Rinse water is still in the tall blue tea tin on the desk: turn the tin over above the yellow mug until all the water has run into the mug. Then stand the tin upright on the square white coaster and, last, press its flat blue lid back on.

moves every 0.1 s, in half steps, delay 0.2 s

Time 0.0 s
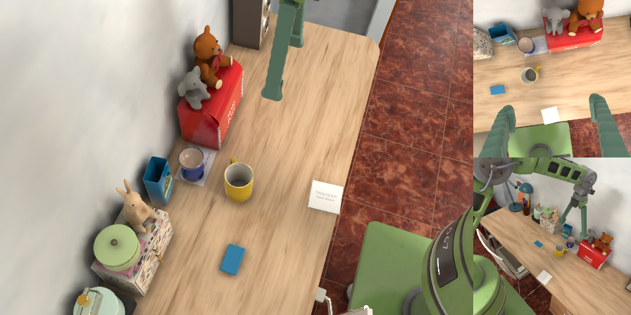C558 R525664406500600500535500594140e598553350

hold
R493508496502498501500
R480520492504498502500
R467536485508496506500
R456548481514494512500
R447556477519492519500
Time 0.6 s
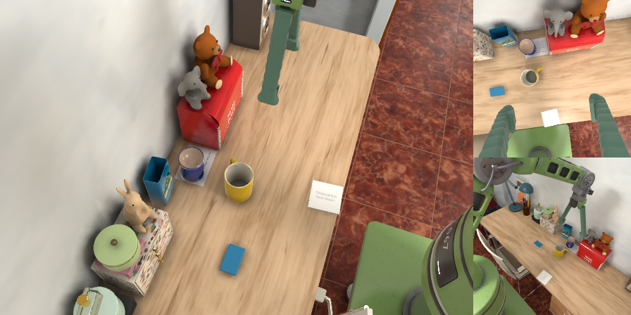C558 R523666406499600501534499594140e597553350

R436566471521490525500
R428574469521490529500
R425576467520490531490
R426576465515490533500
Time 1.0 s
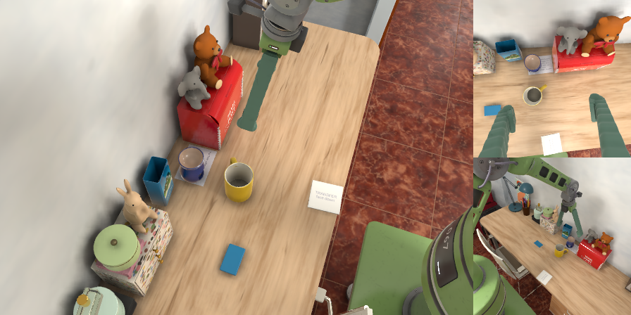C558 R512679400487598514529491595140e595553345

R426576465511490535481
R425578467507490538500
R426578465505492539474
R426578468503494538500
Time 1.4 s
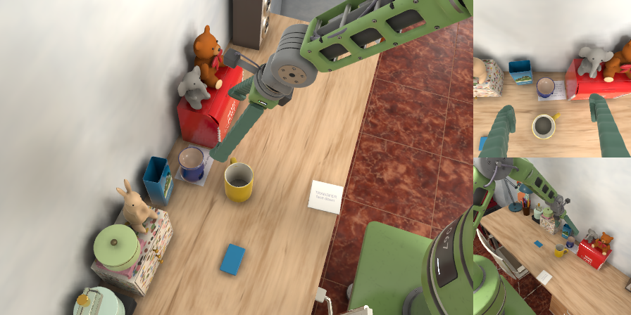C558 R493698392460589524524485596140e589556342

R426580465500494538500
R428580469500494538500
R433578476497494539500
R443572484497496537500
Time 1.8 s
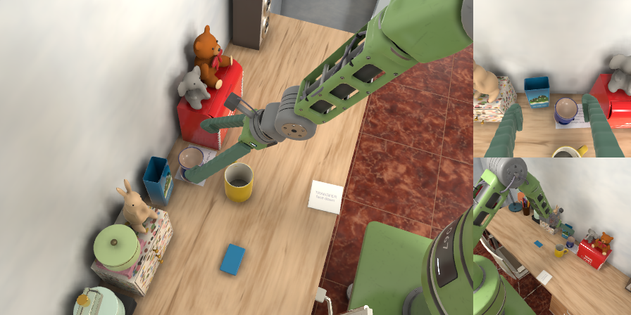C558 R477716385437574523523490597114e575569346

R454562489495496531500
R464548495496496525500
R477538501499498515500
R486524504498500508500
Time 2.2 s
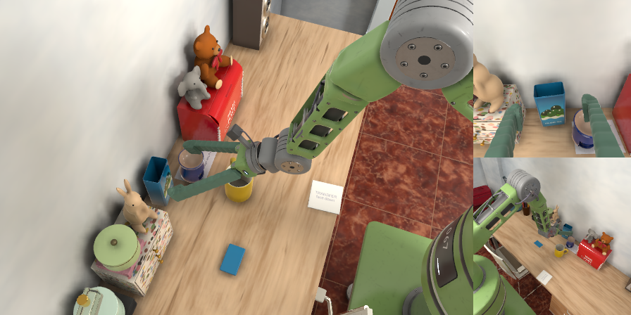C558 R465731382420557519522498598114e561590352

R495510502
hold
hold
R497502501
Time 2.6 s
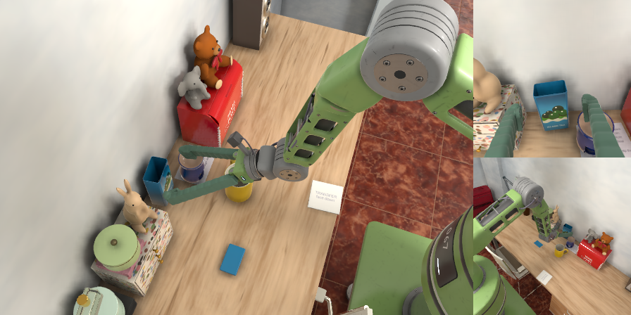C558 R462735382417553518521501598114e558599355

R487508502
R475516505502500501495
R464524508
R457526509500500500485
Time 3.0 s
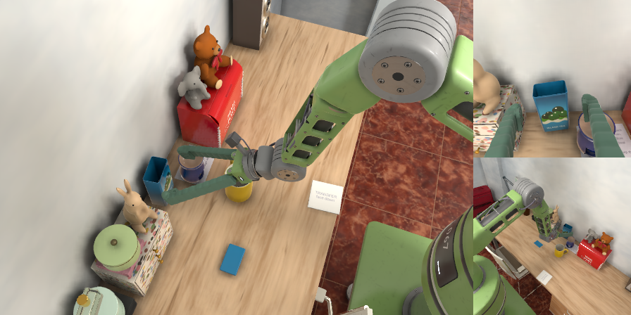C558 R461735382417553518521501598114e557600355

R455526508
R458526507500500500487
R467522507
R477516506
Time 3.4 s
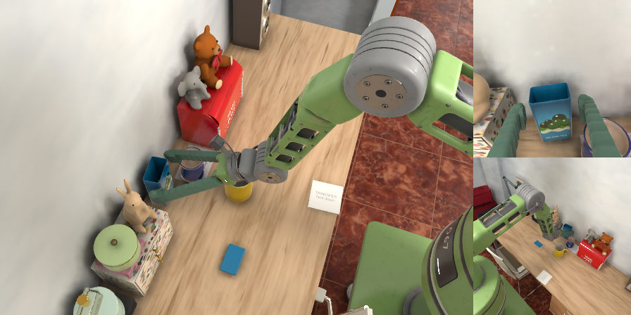C558 R452741384417553518521500598101e554608355

R487506502
hold
hold
R502500501500500500462
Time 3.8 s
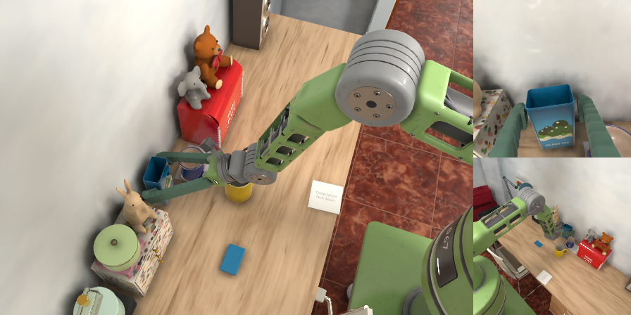C558 R446745385417553518521500598096e552613354

R500500500
hold
hold
hold
hold
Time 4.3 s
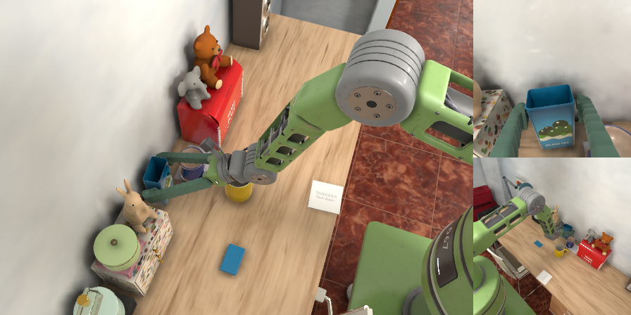C558 R446745385417553518521500598089e552613354

hold
hold
hold
hold
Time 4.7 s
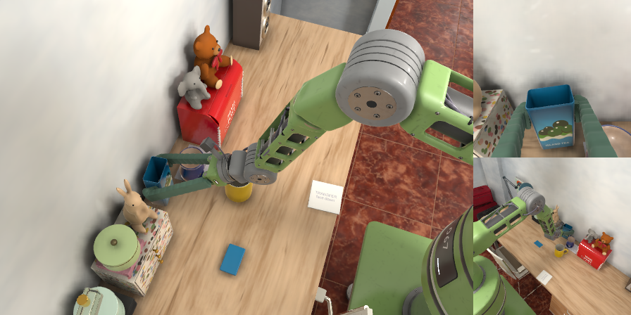C558 R446745385417553518521500598081e552613354

R507482499
R515464497
R527452492498502499500
R536452487493504501500
R541460486485506503500
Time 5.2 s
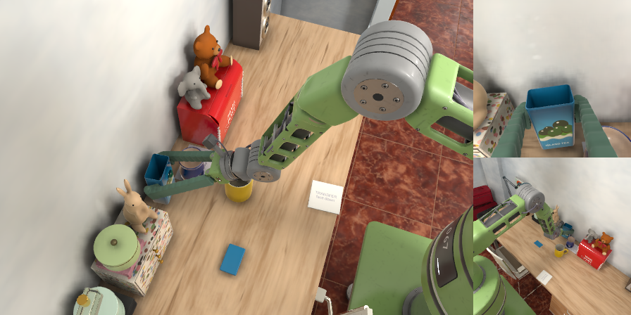C558 R448741385417553518521500598081e553609354

R547470484477510506500
R558476481468514506500
R568482477462516507500
R574486476460518508500
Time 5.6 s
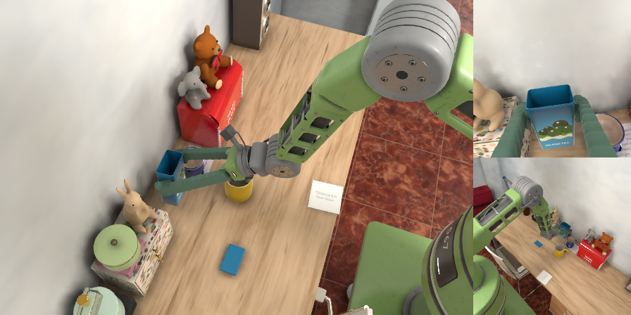C558 R459732381417553516528515595081e558598354

R577492475459518510500
R577498473458518507500
R576498477460518508500
R570498478462516507500
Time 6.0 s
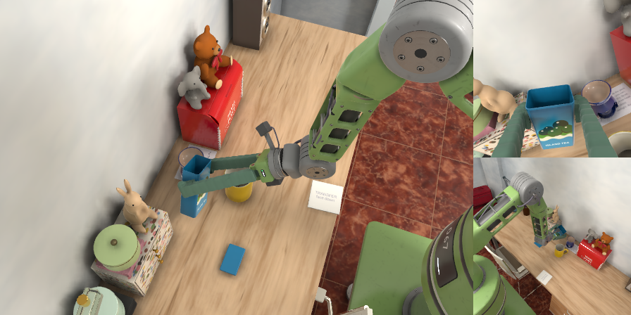C558 R474729376416552512537541583081e562592356

R562498481468514506500
R550500483478510504500
R541500487486506504500
R524500492
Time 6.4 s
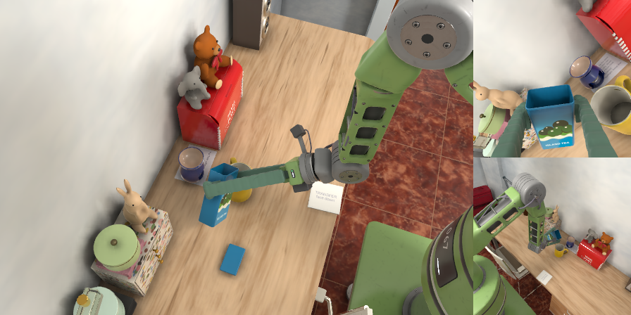C558 R489728371414551509544564563081e566590361

hold
hold
hold
R497500501491504500500
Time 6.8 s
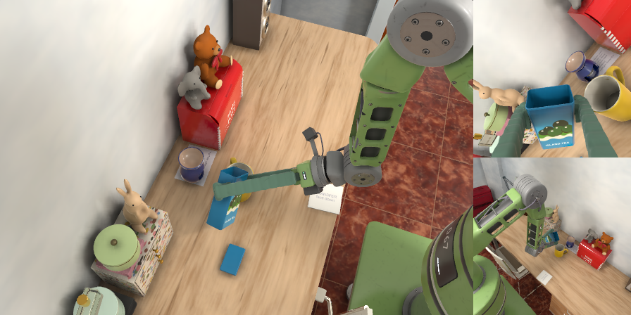C558 R495728369413549508545568558081e566591363

R496502500481510501500
R496504500474514502500
R495504502471516503500
R494502503470518502500
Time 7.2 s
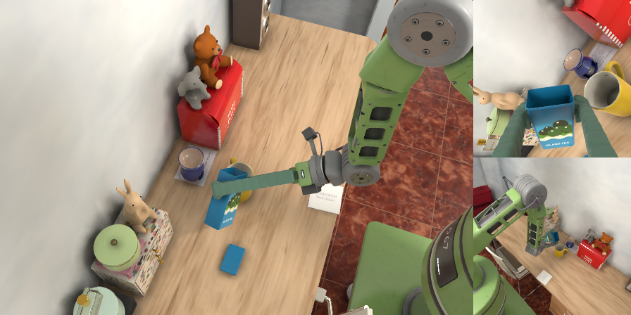C558 R494729369414550508547574549081e566591363

R493500505469518504500
R493500505471518503500
R494502508474516502500
R495500506477512501500
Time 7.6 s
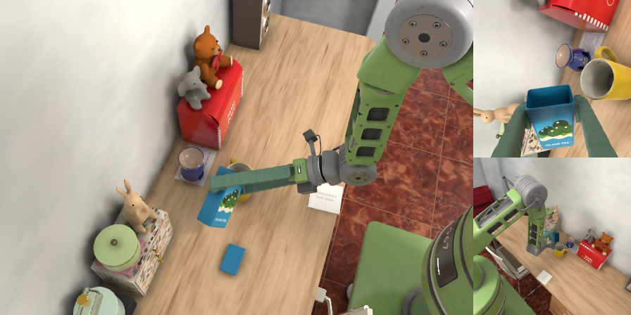C558 R493729370413550508550583527081e566592363

R495500506478510502500
R496502507483510502500
R497502505486510501500
R497502505486508501500
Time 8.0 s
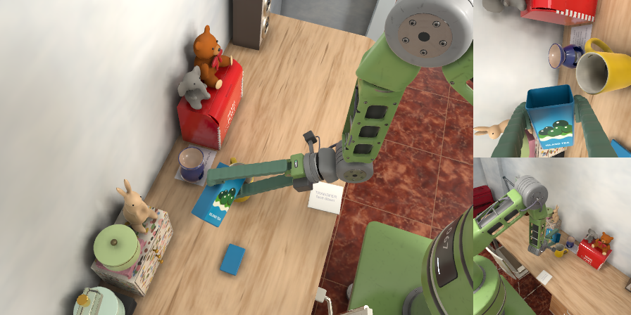C558 R491730372414550508550587504081e566592363

R497500505486508501500
R496500507486508501500
R496500507486508501500
R499502506487508502500
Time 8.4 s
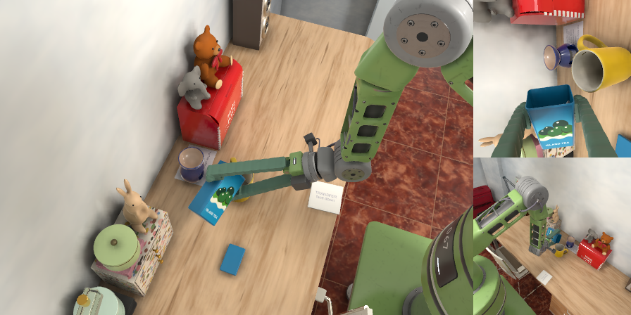C558 R491730373414550508549587491081e566592364

R499502506487508502500
R499500506487506502500
R499500506487506502500
R499500506487506502500
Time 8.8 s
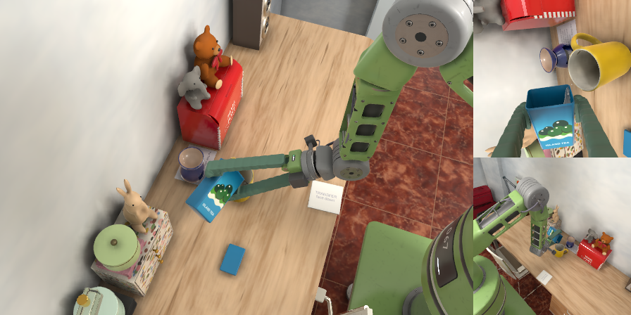C558 R490730374413549508547586480081e566593365

R499500506488506505500
R499498506490506506500
R501498507490506506500
R501498507490506506500
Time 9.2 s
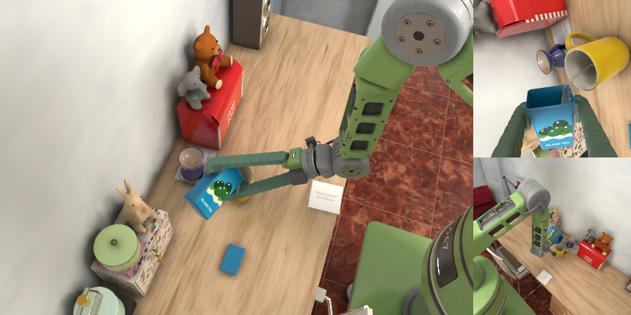C558 R490730376412547508543585470081e567594367

R501498507490506506500
R500500504490506506500
R500500504489504508500
R501498507489504508500
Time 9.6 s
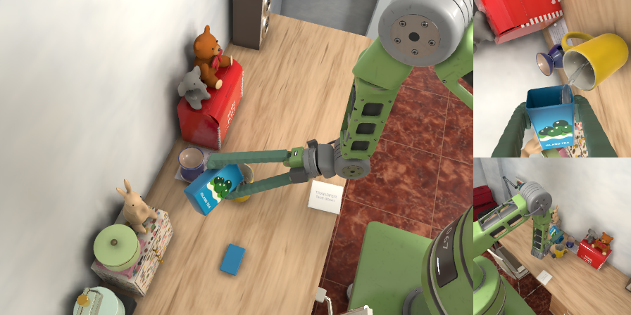C558 R490730377411544508538584461081e567597368

R503498508489506508500
R503498506488506510500
R504500509487506511500
R505498512484506514500
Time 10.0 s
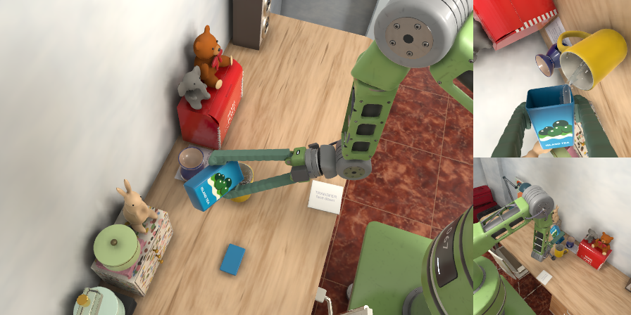C558 R490730379408539508531583453081e567600371

R505498512480506517500
R507496513479508518500
R510496515476508519500
R511496517474508520500
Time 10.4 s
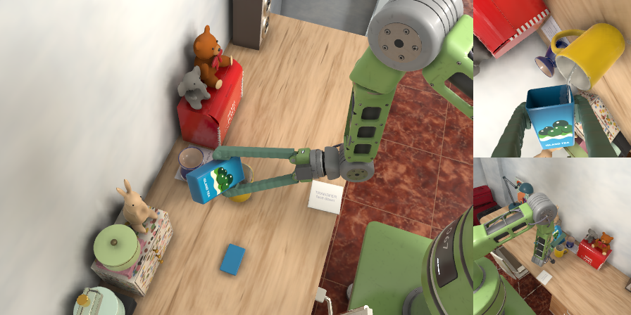C558 R491729381405530508520578441081e567607376

R512496520471506521500
R512496520470506518500
R509496521469506515500
R507498517472504510500
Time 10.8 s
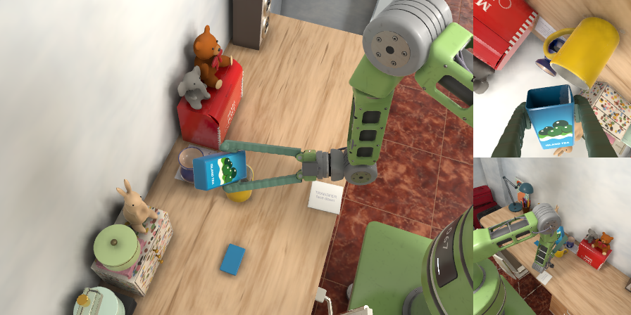C558 R494729385402517509505565425081e569617382

R504500514478504507500
R503500508487502502500
hold
hold
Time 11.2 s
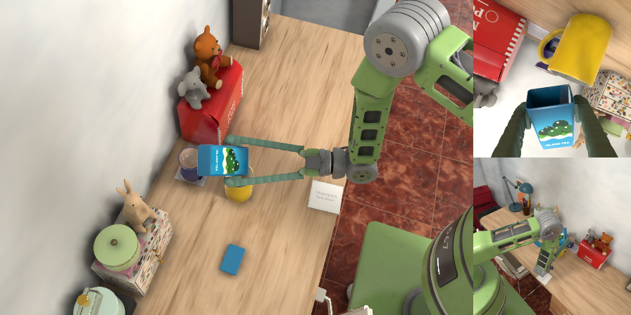C558 R495728389401512509498550414081e572622386

hold
hold
hold
hold
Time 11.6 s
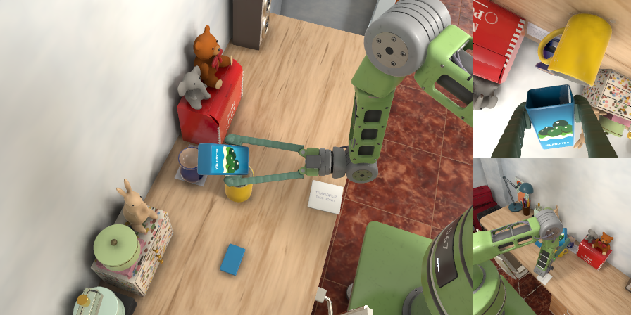C558 R495728389401512509498550413081e572622387

hold
R497500496505500494500
R494498495511498488500
R491496491517498480500
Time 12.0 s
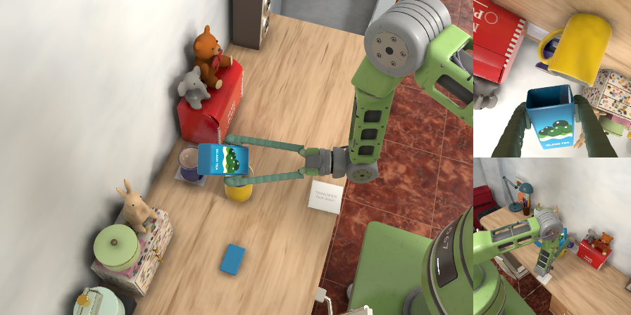C558 R495728389401513509498550414081e572622386

R491494491524498472500
R488492489529496463500
R487490486533496459500
R489490487537496456500
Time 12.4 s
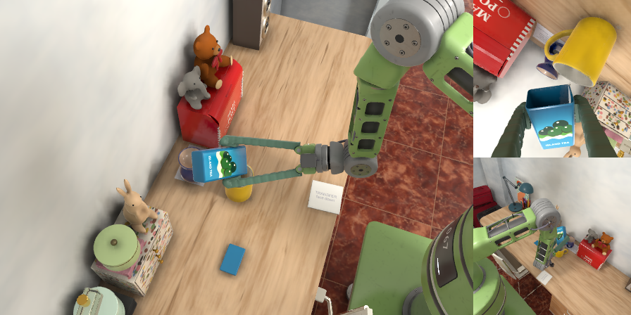C558 R493727387405529511510562422081e570610381

R492492489538496454500
R505492491538496454500
R524494492538496454500
R545494496538496454500
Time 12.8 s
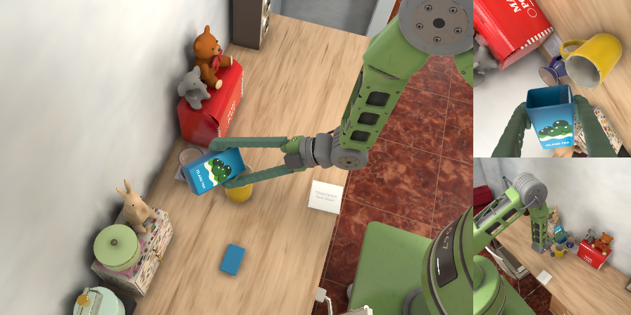C558 R491725385418554519536574443081e570587364

R564494500538498454500
R585494502538498454500
R601494501538496454500
R612494502539496452500
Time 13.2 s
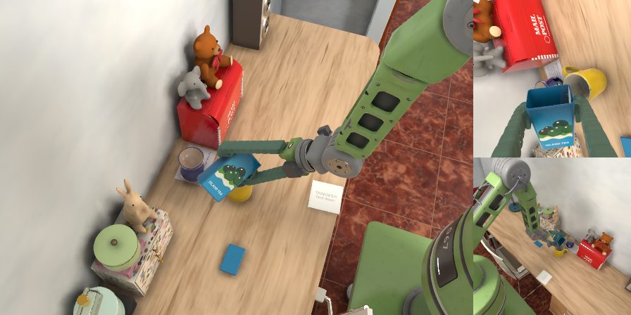C558 R503724384439571535563570466081e572572348

R617494505540498453500
R617492505540498453500
R617492505540498453500
R619494506540498453500
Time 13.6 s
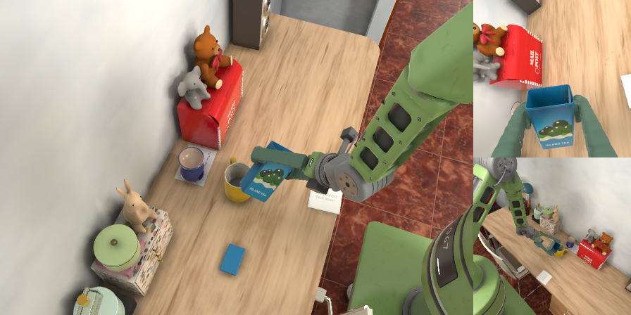C558 R524723384460576552583554484081e574565335

R614498506539498455500
R601512506536498458500
R582526507533498463500
R558536506527498471500
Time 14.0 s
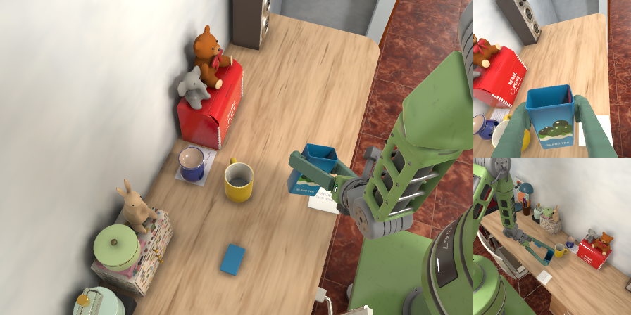C558 R552722384485566574598522500081e568569324

R539544503518500478500
R526554502511500488500
R515560501
R507554499
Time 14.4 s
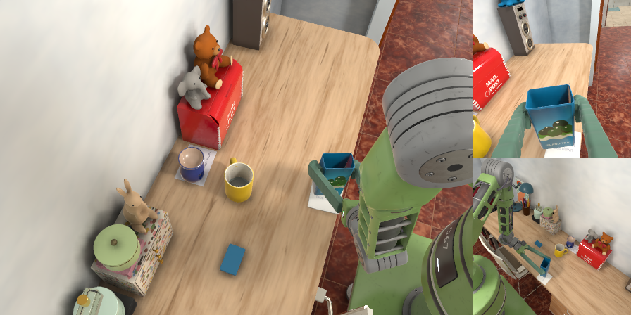C558 R563729385496554584600502504081e554588315

R503544499498500499500
R500532500
R499522502
R500510500
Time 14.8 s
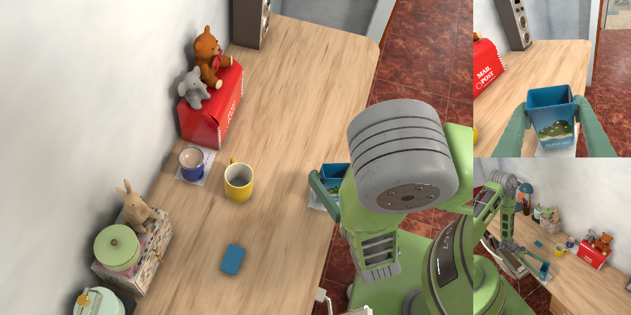C558 R565742385497553585600500504081e547603314

hold
hold
hold
R500502500500500500523
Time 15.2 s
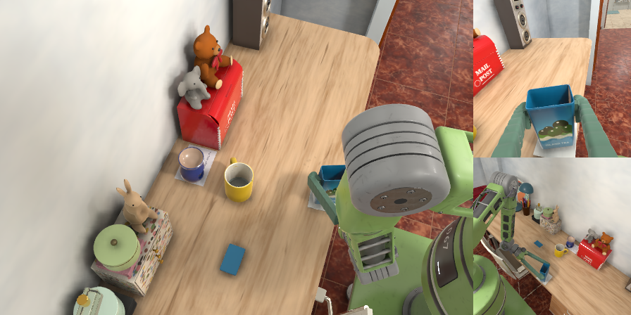C558 R565744385497553585600500504081e546606315

hold
hold
hold
hold
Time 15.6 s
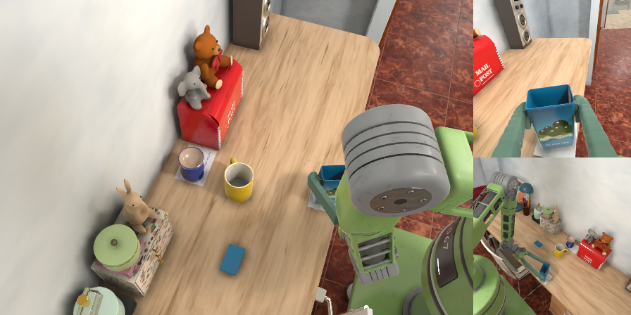C558 R565744385497553585600500504082e546606314

hold
hold
hold
R499494493
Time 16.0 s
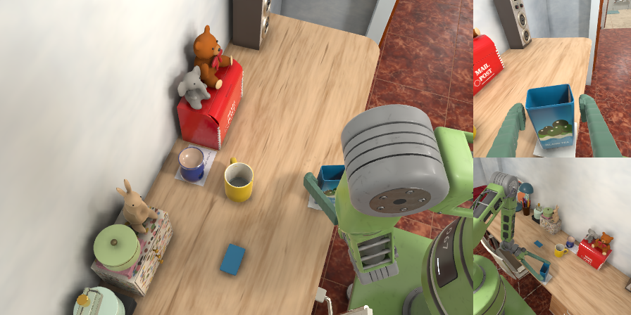C558 R565744385497553585600500504104e546606315

R501482480
R502474470497498501500
R502472467491494504500
R497474467481494510500
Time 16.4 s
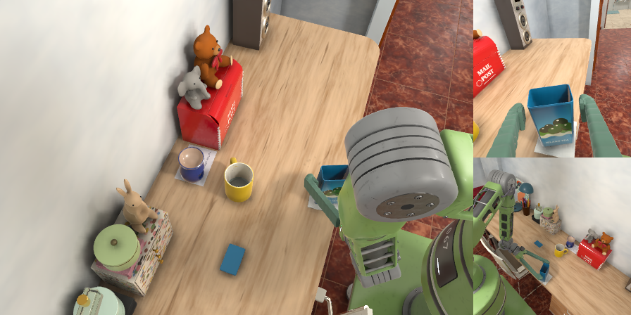C558 R565742383497553585600500504104e547604312

R493478467474500516500
R484482462468504522500
R474484459462506525500
R465490459458510528500
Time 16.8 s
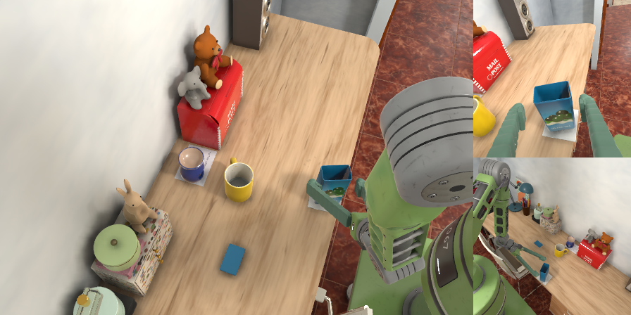C558 R564736374489565575599511506104e553590310

R454500462457514527500
R444508461456514524500
R435514464454514523500
R427518462452514518500
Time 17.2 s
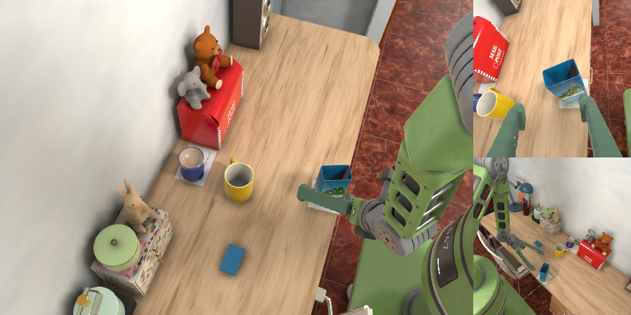C558 R555735365479582554595531490104e565572320

R416520458451510512500
R409520454452508504496
R405522452459506496500
R401524452466506491485
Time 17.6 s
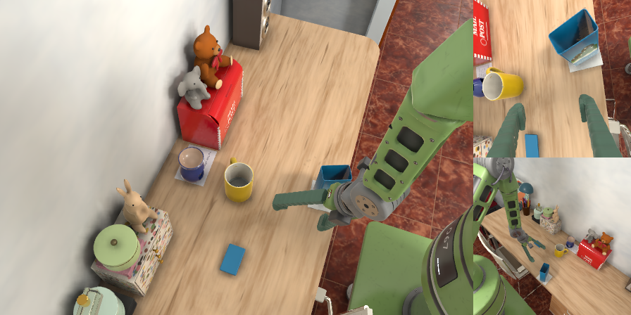C558 R541738357473592529589535472104e572566331

R399524451471506487500
R400522450474504484476
R397516450481498481500
R413522454489494483500
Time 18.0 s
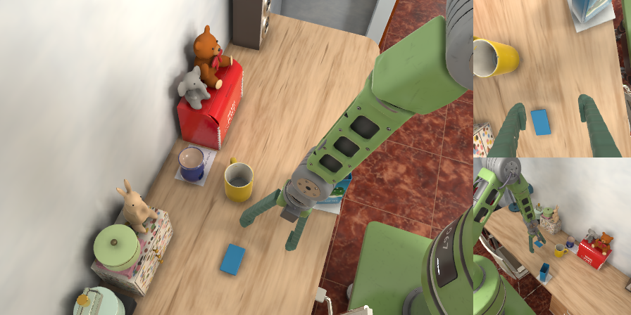C558 R521744347480598505589520459102e568572335

R437532465499488484500
R459536479505488487500
R477536488506492492500
R491526495505496496500
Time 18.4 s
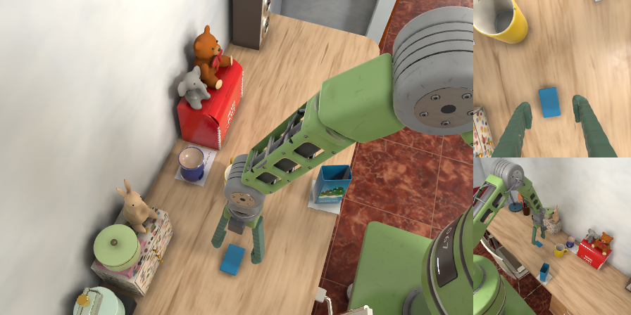C558 R501750337497600498593502463080e557585331

R498510499
hold
hold
R500518500
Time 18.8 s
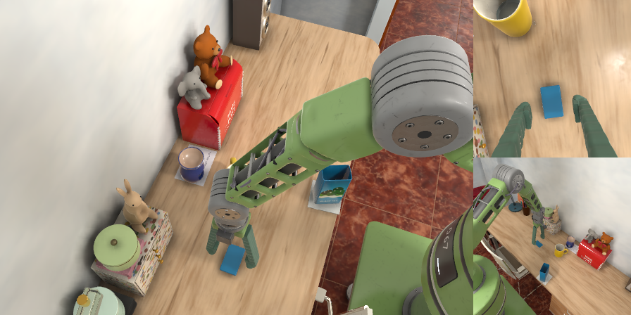C558 R499754336501600500594499465080e553592328

R500534500500500500484
R500544500
R500544500499500502478
R502538501
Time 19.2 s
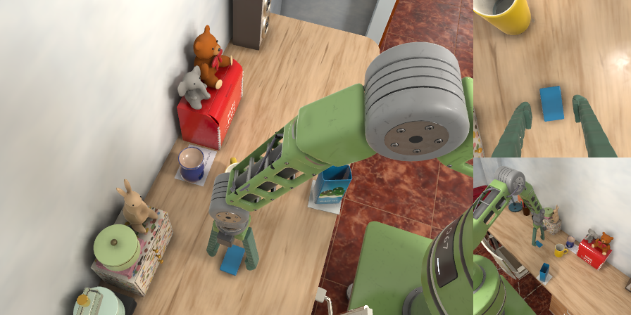C558 R499759336501600500594499465080e552595328

R499528502
R500514500
hold
R500502500
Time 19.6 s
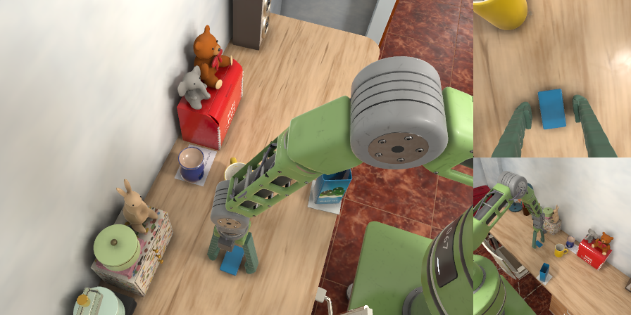C558 R499767336500600500594500465080e549601329

R500502500500500500461
hold
hold
hold
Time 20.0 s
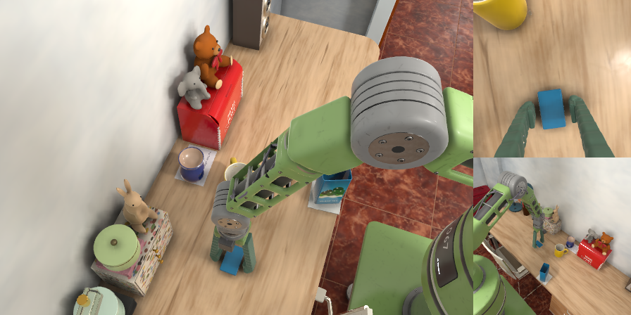C558 R499766336500600500594500465062e549601329

hold
R497504501
hold
hold
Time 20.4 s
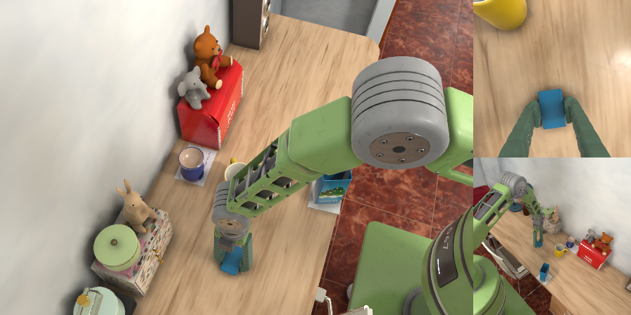C558 R499766336500600500594500465045e549601329

R504486505
R514464512500500500500
R528442519500504500500
R537432524501510498500
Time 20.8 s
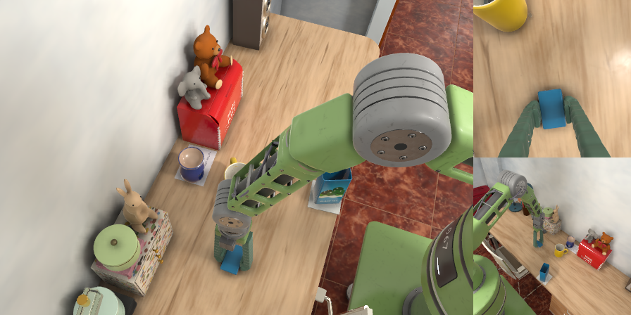C558 R499765337500600500594500465045e550600329

R545432530499520497500
R551436536499530497500
R558434540499542497500
R564428545501550498500
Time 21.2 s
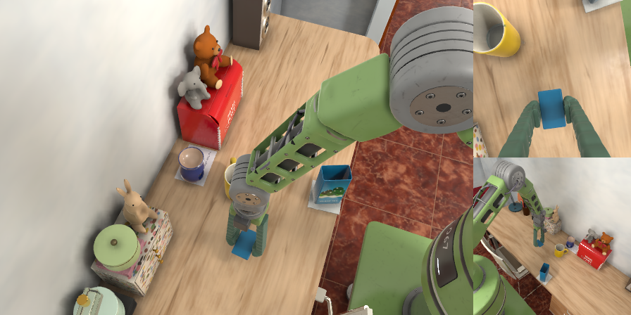C558 R509750343499600500589501455045e557586332

R570426548501554498500
R576428553500556496500
R583440557500556496500
R588452560500556496500
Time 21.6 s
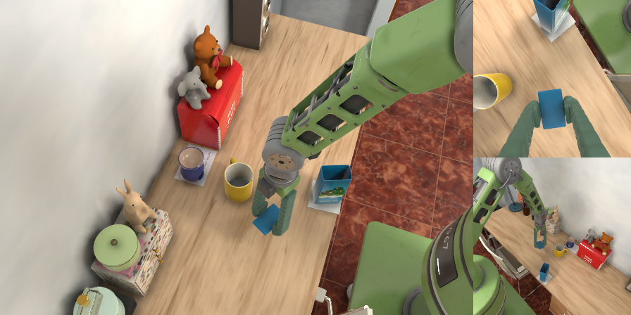C558 R523734353498600500565501424045e570570337

R590466561501554498500
R586480561501552498500
R580494558502544496500
R574502553500534496500
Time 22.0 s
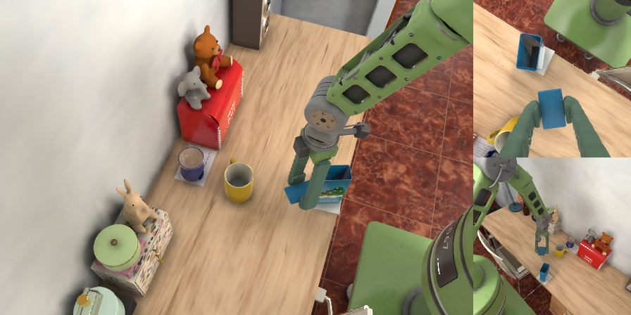C558 R543724366498600499528500404045e586558344

R570504548502522496500
R564506545501512498500
R551506536501506498500
R536504526
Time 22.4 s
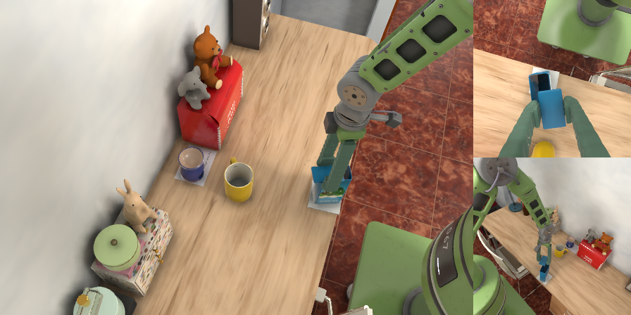C558 R559724378499600499506499400045e594555351

R520502513
hold
hold
hold
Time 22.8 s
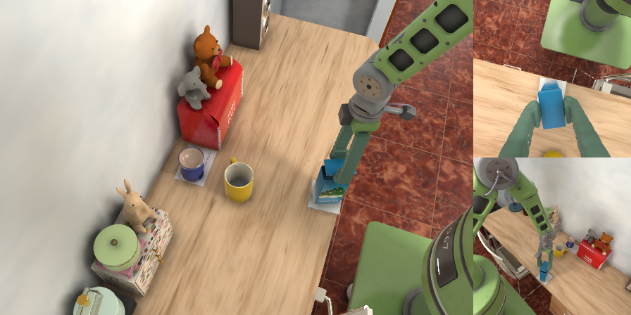C558 R566725382500600499504499400045e598555355

hold
R497508501
R496518500
R496522500
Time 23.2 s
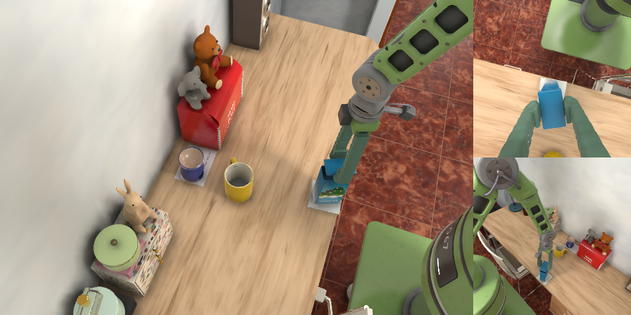C558 R566725382500600500504500400045e598555355

R498520499
R500518500
R500514500
hold
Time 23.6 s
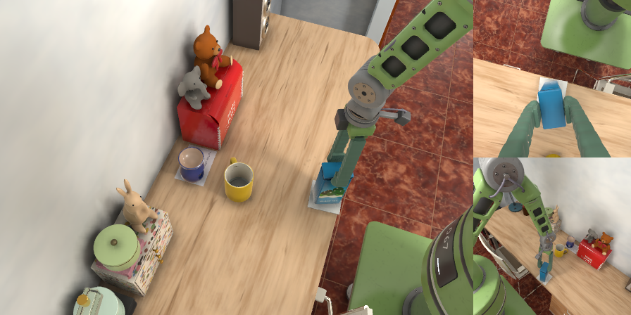C558 R565729382500600500504500400045e595558357

R500502500
hold
hold
R500500500
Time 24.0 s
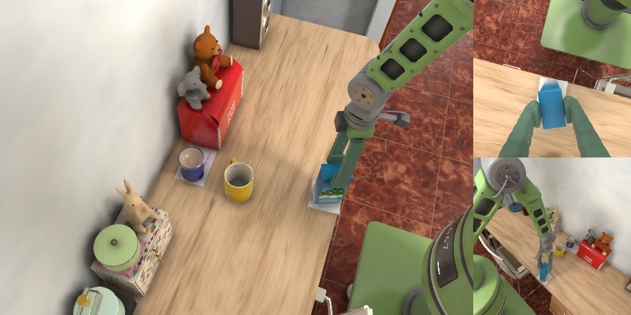C558 R565731382500600500504500400045e594559358

hold
hold
hold
R500500500500500500510
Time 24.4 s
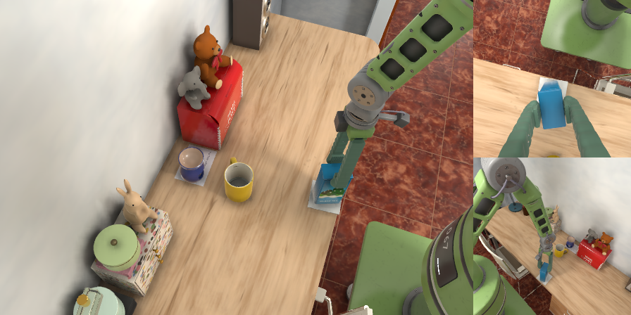C558 R565731382500600500504500400045e594559358

hold
hold
hold
hold
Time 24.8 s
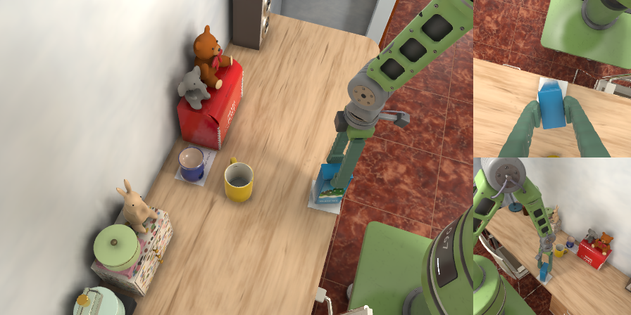C558 R565731382500600500504500400045e594559358

hold
hold
hold
R500496500
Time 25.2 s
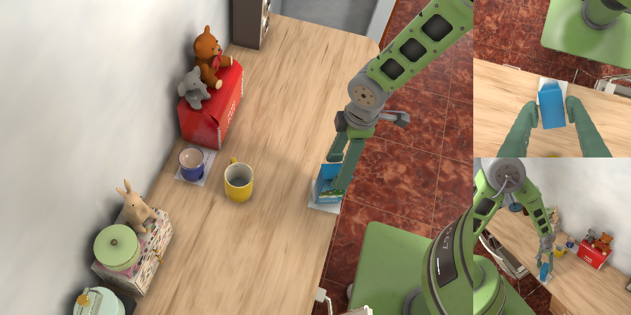C558 R565731382500600500504500400055e594559358

R500486500
R500480500500500500475
R500480500
R500486500
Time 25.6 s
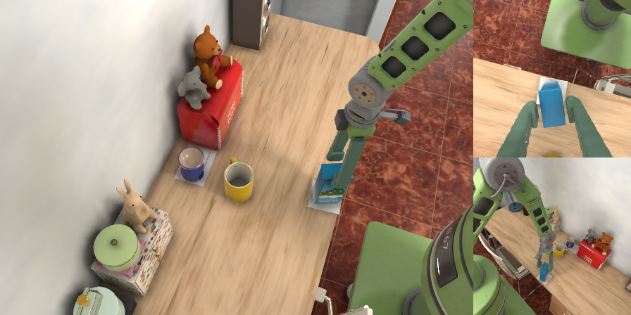C558 R565728382500600500504500400055e595558357

hold
hold
R500500500500500500469
hold
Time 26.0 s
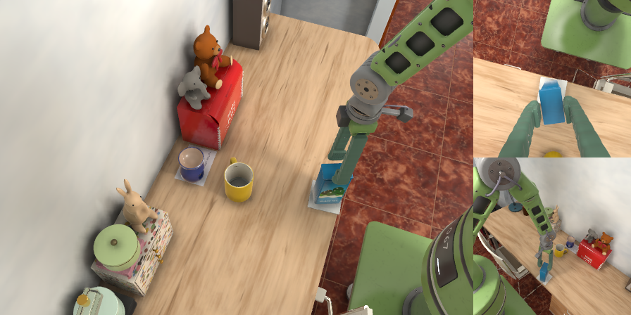C558 R565726382500600500504500400041e597556356

hold
hold
hold
R500506500
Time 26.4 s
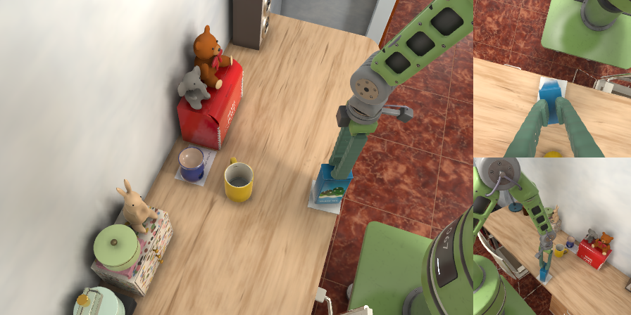C558 R565726382500600500504500400014e597556356

R500512500
R500514500
R500512500
R500518500
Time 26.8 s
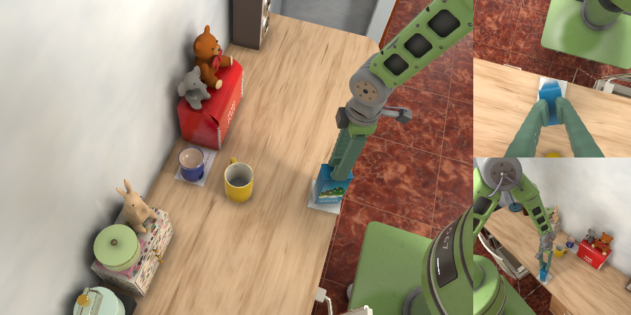C558 R565727382500600500504500400014e596557356

R500522500
R500526500
R500528500
hold
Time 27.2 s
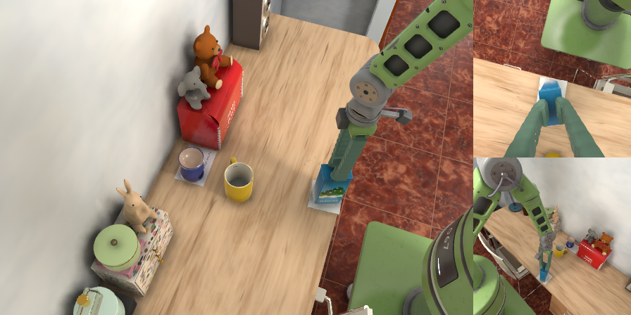C558 R565728382500600500504500400014e596557357

hold
R500512500
R500494500500500500507
R500470500
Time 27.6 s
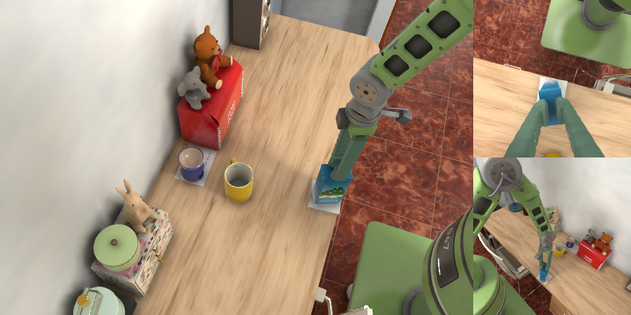C558 R565728382500600500504500400014e596557357

R501444498500500500540
R507428495500500500540
R511424492500500500540
R515428490500500500540
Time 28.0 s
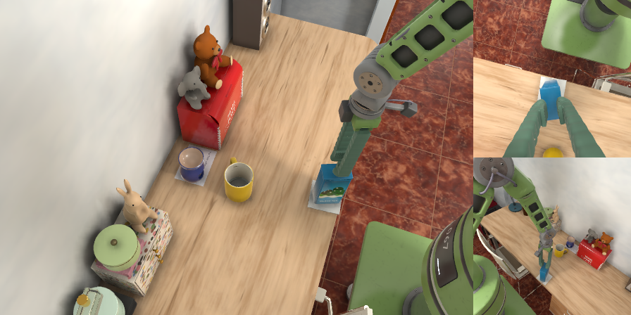C558 R566719382500600500504500400022e600553353

R516436486499500497540
R515450488499500497540
R512462490498500499537
R507480495
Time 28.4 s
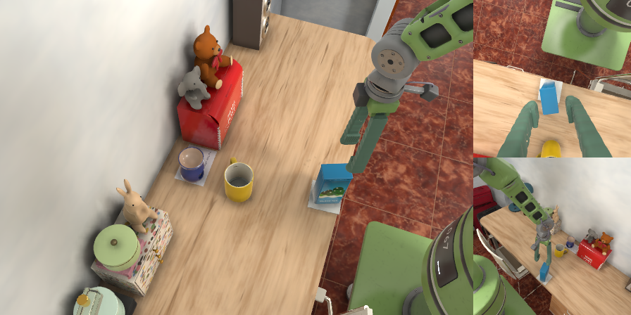C558 R569704379500600501504501400058e612544343

R503496499
hold
R500500500
hold
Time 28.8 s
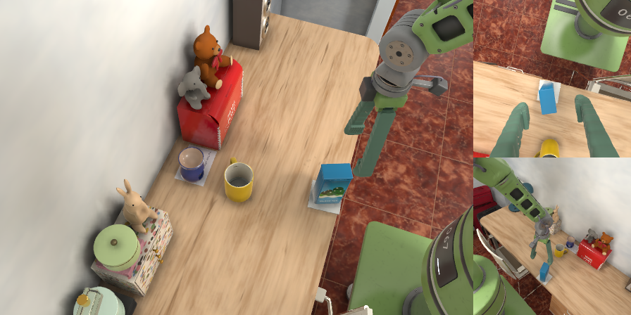C558 R570700379500600500504500400090e616542339

hold
hold
hold
hold
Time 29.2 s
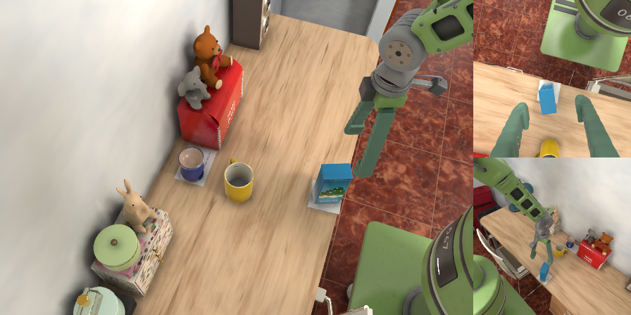C558 R570700379500600500504500400090e616542339

hold
hold
hold
hold
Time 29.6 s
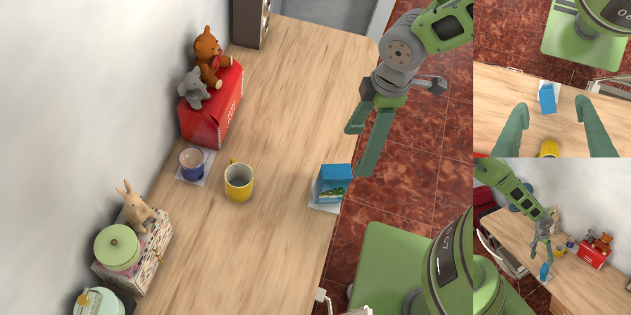C558 R570700379500600500504500400090e616542340

hold
hold
hold
hold
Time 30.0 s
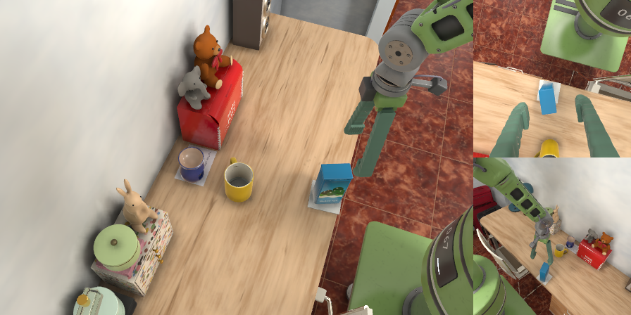C558 R570700379500600500504500400090e616542340

done
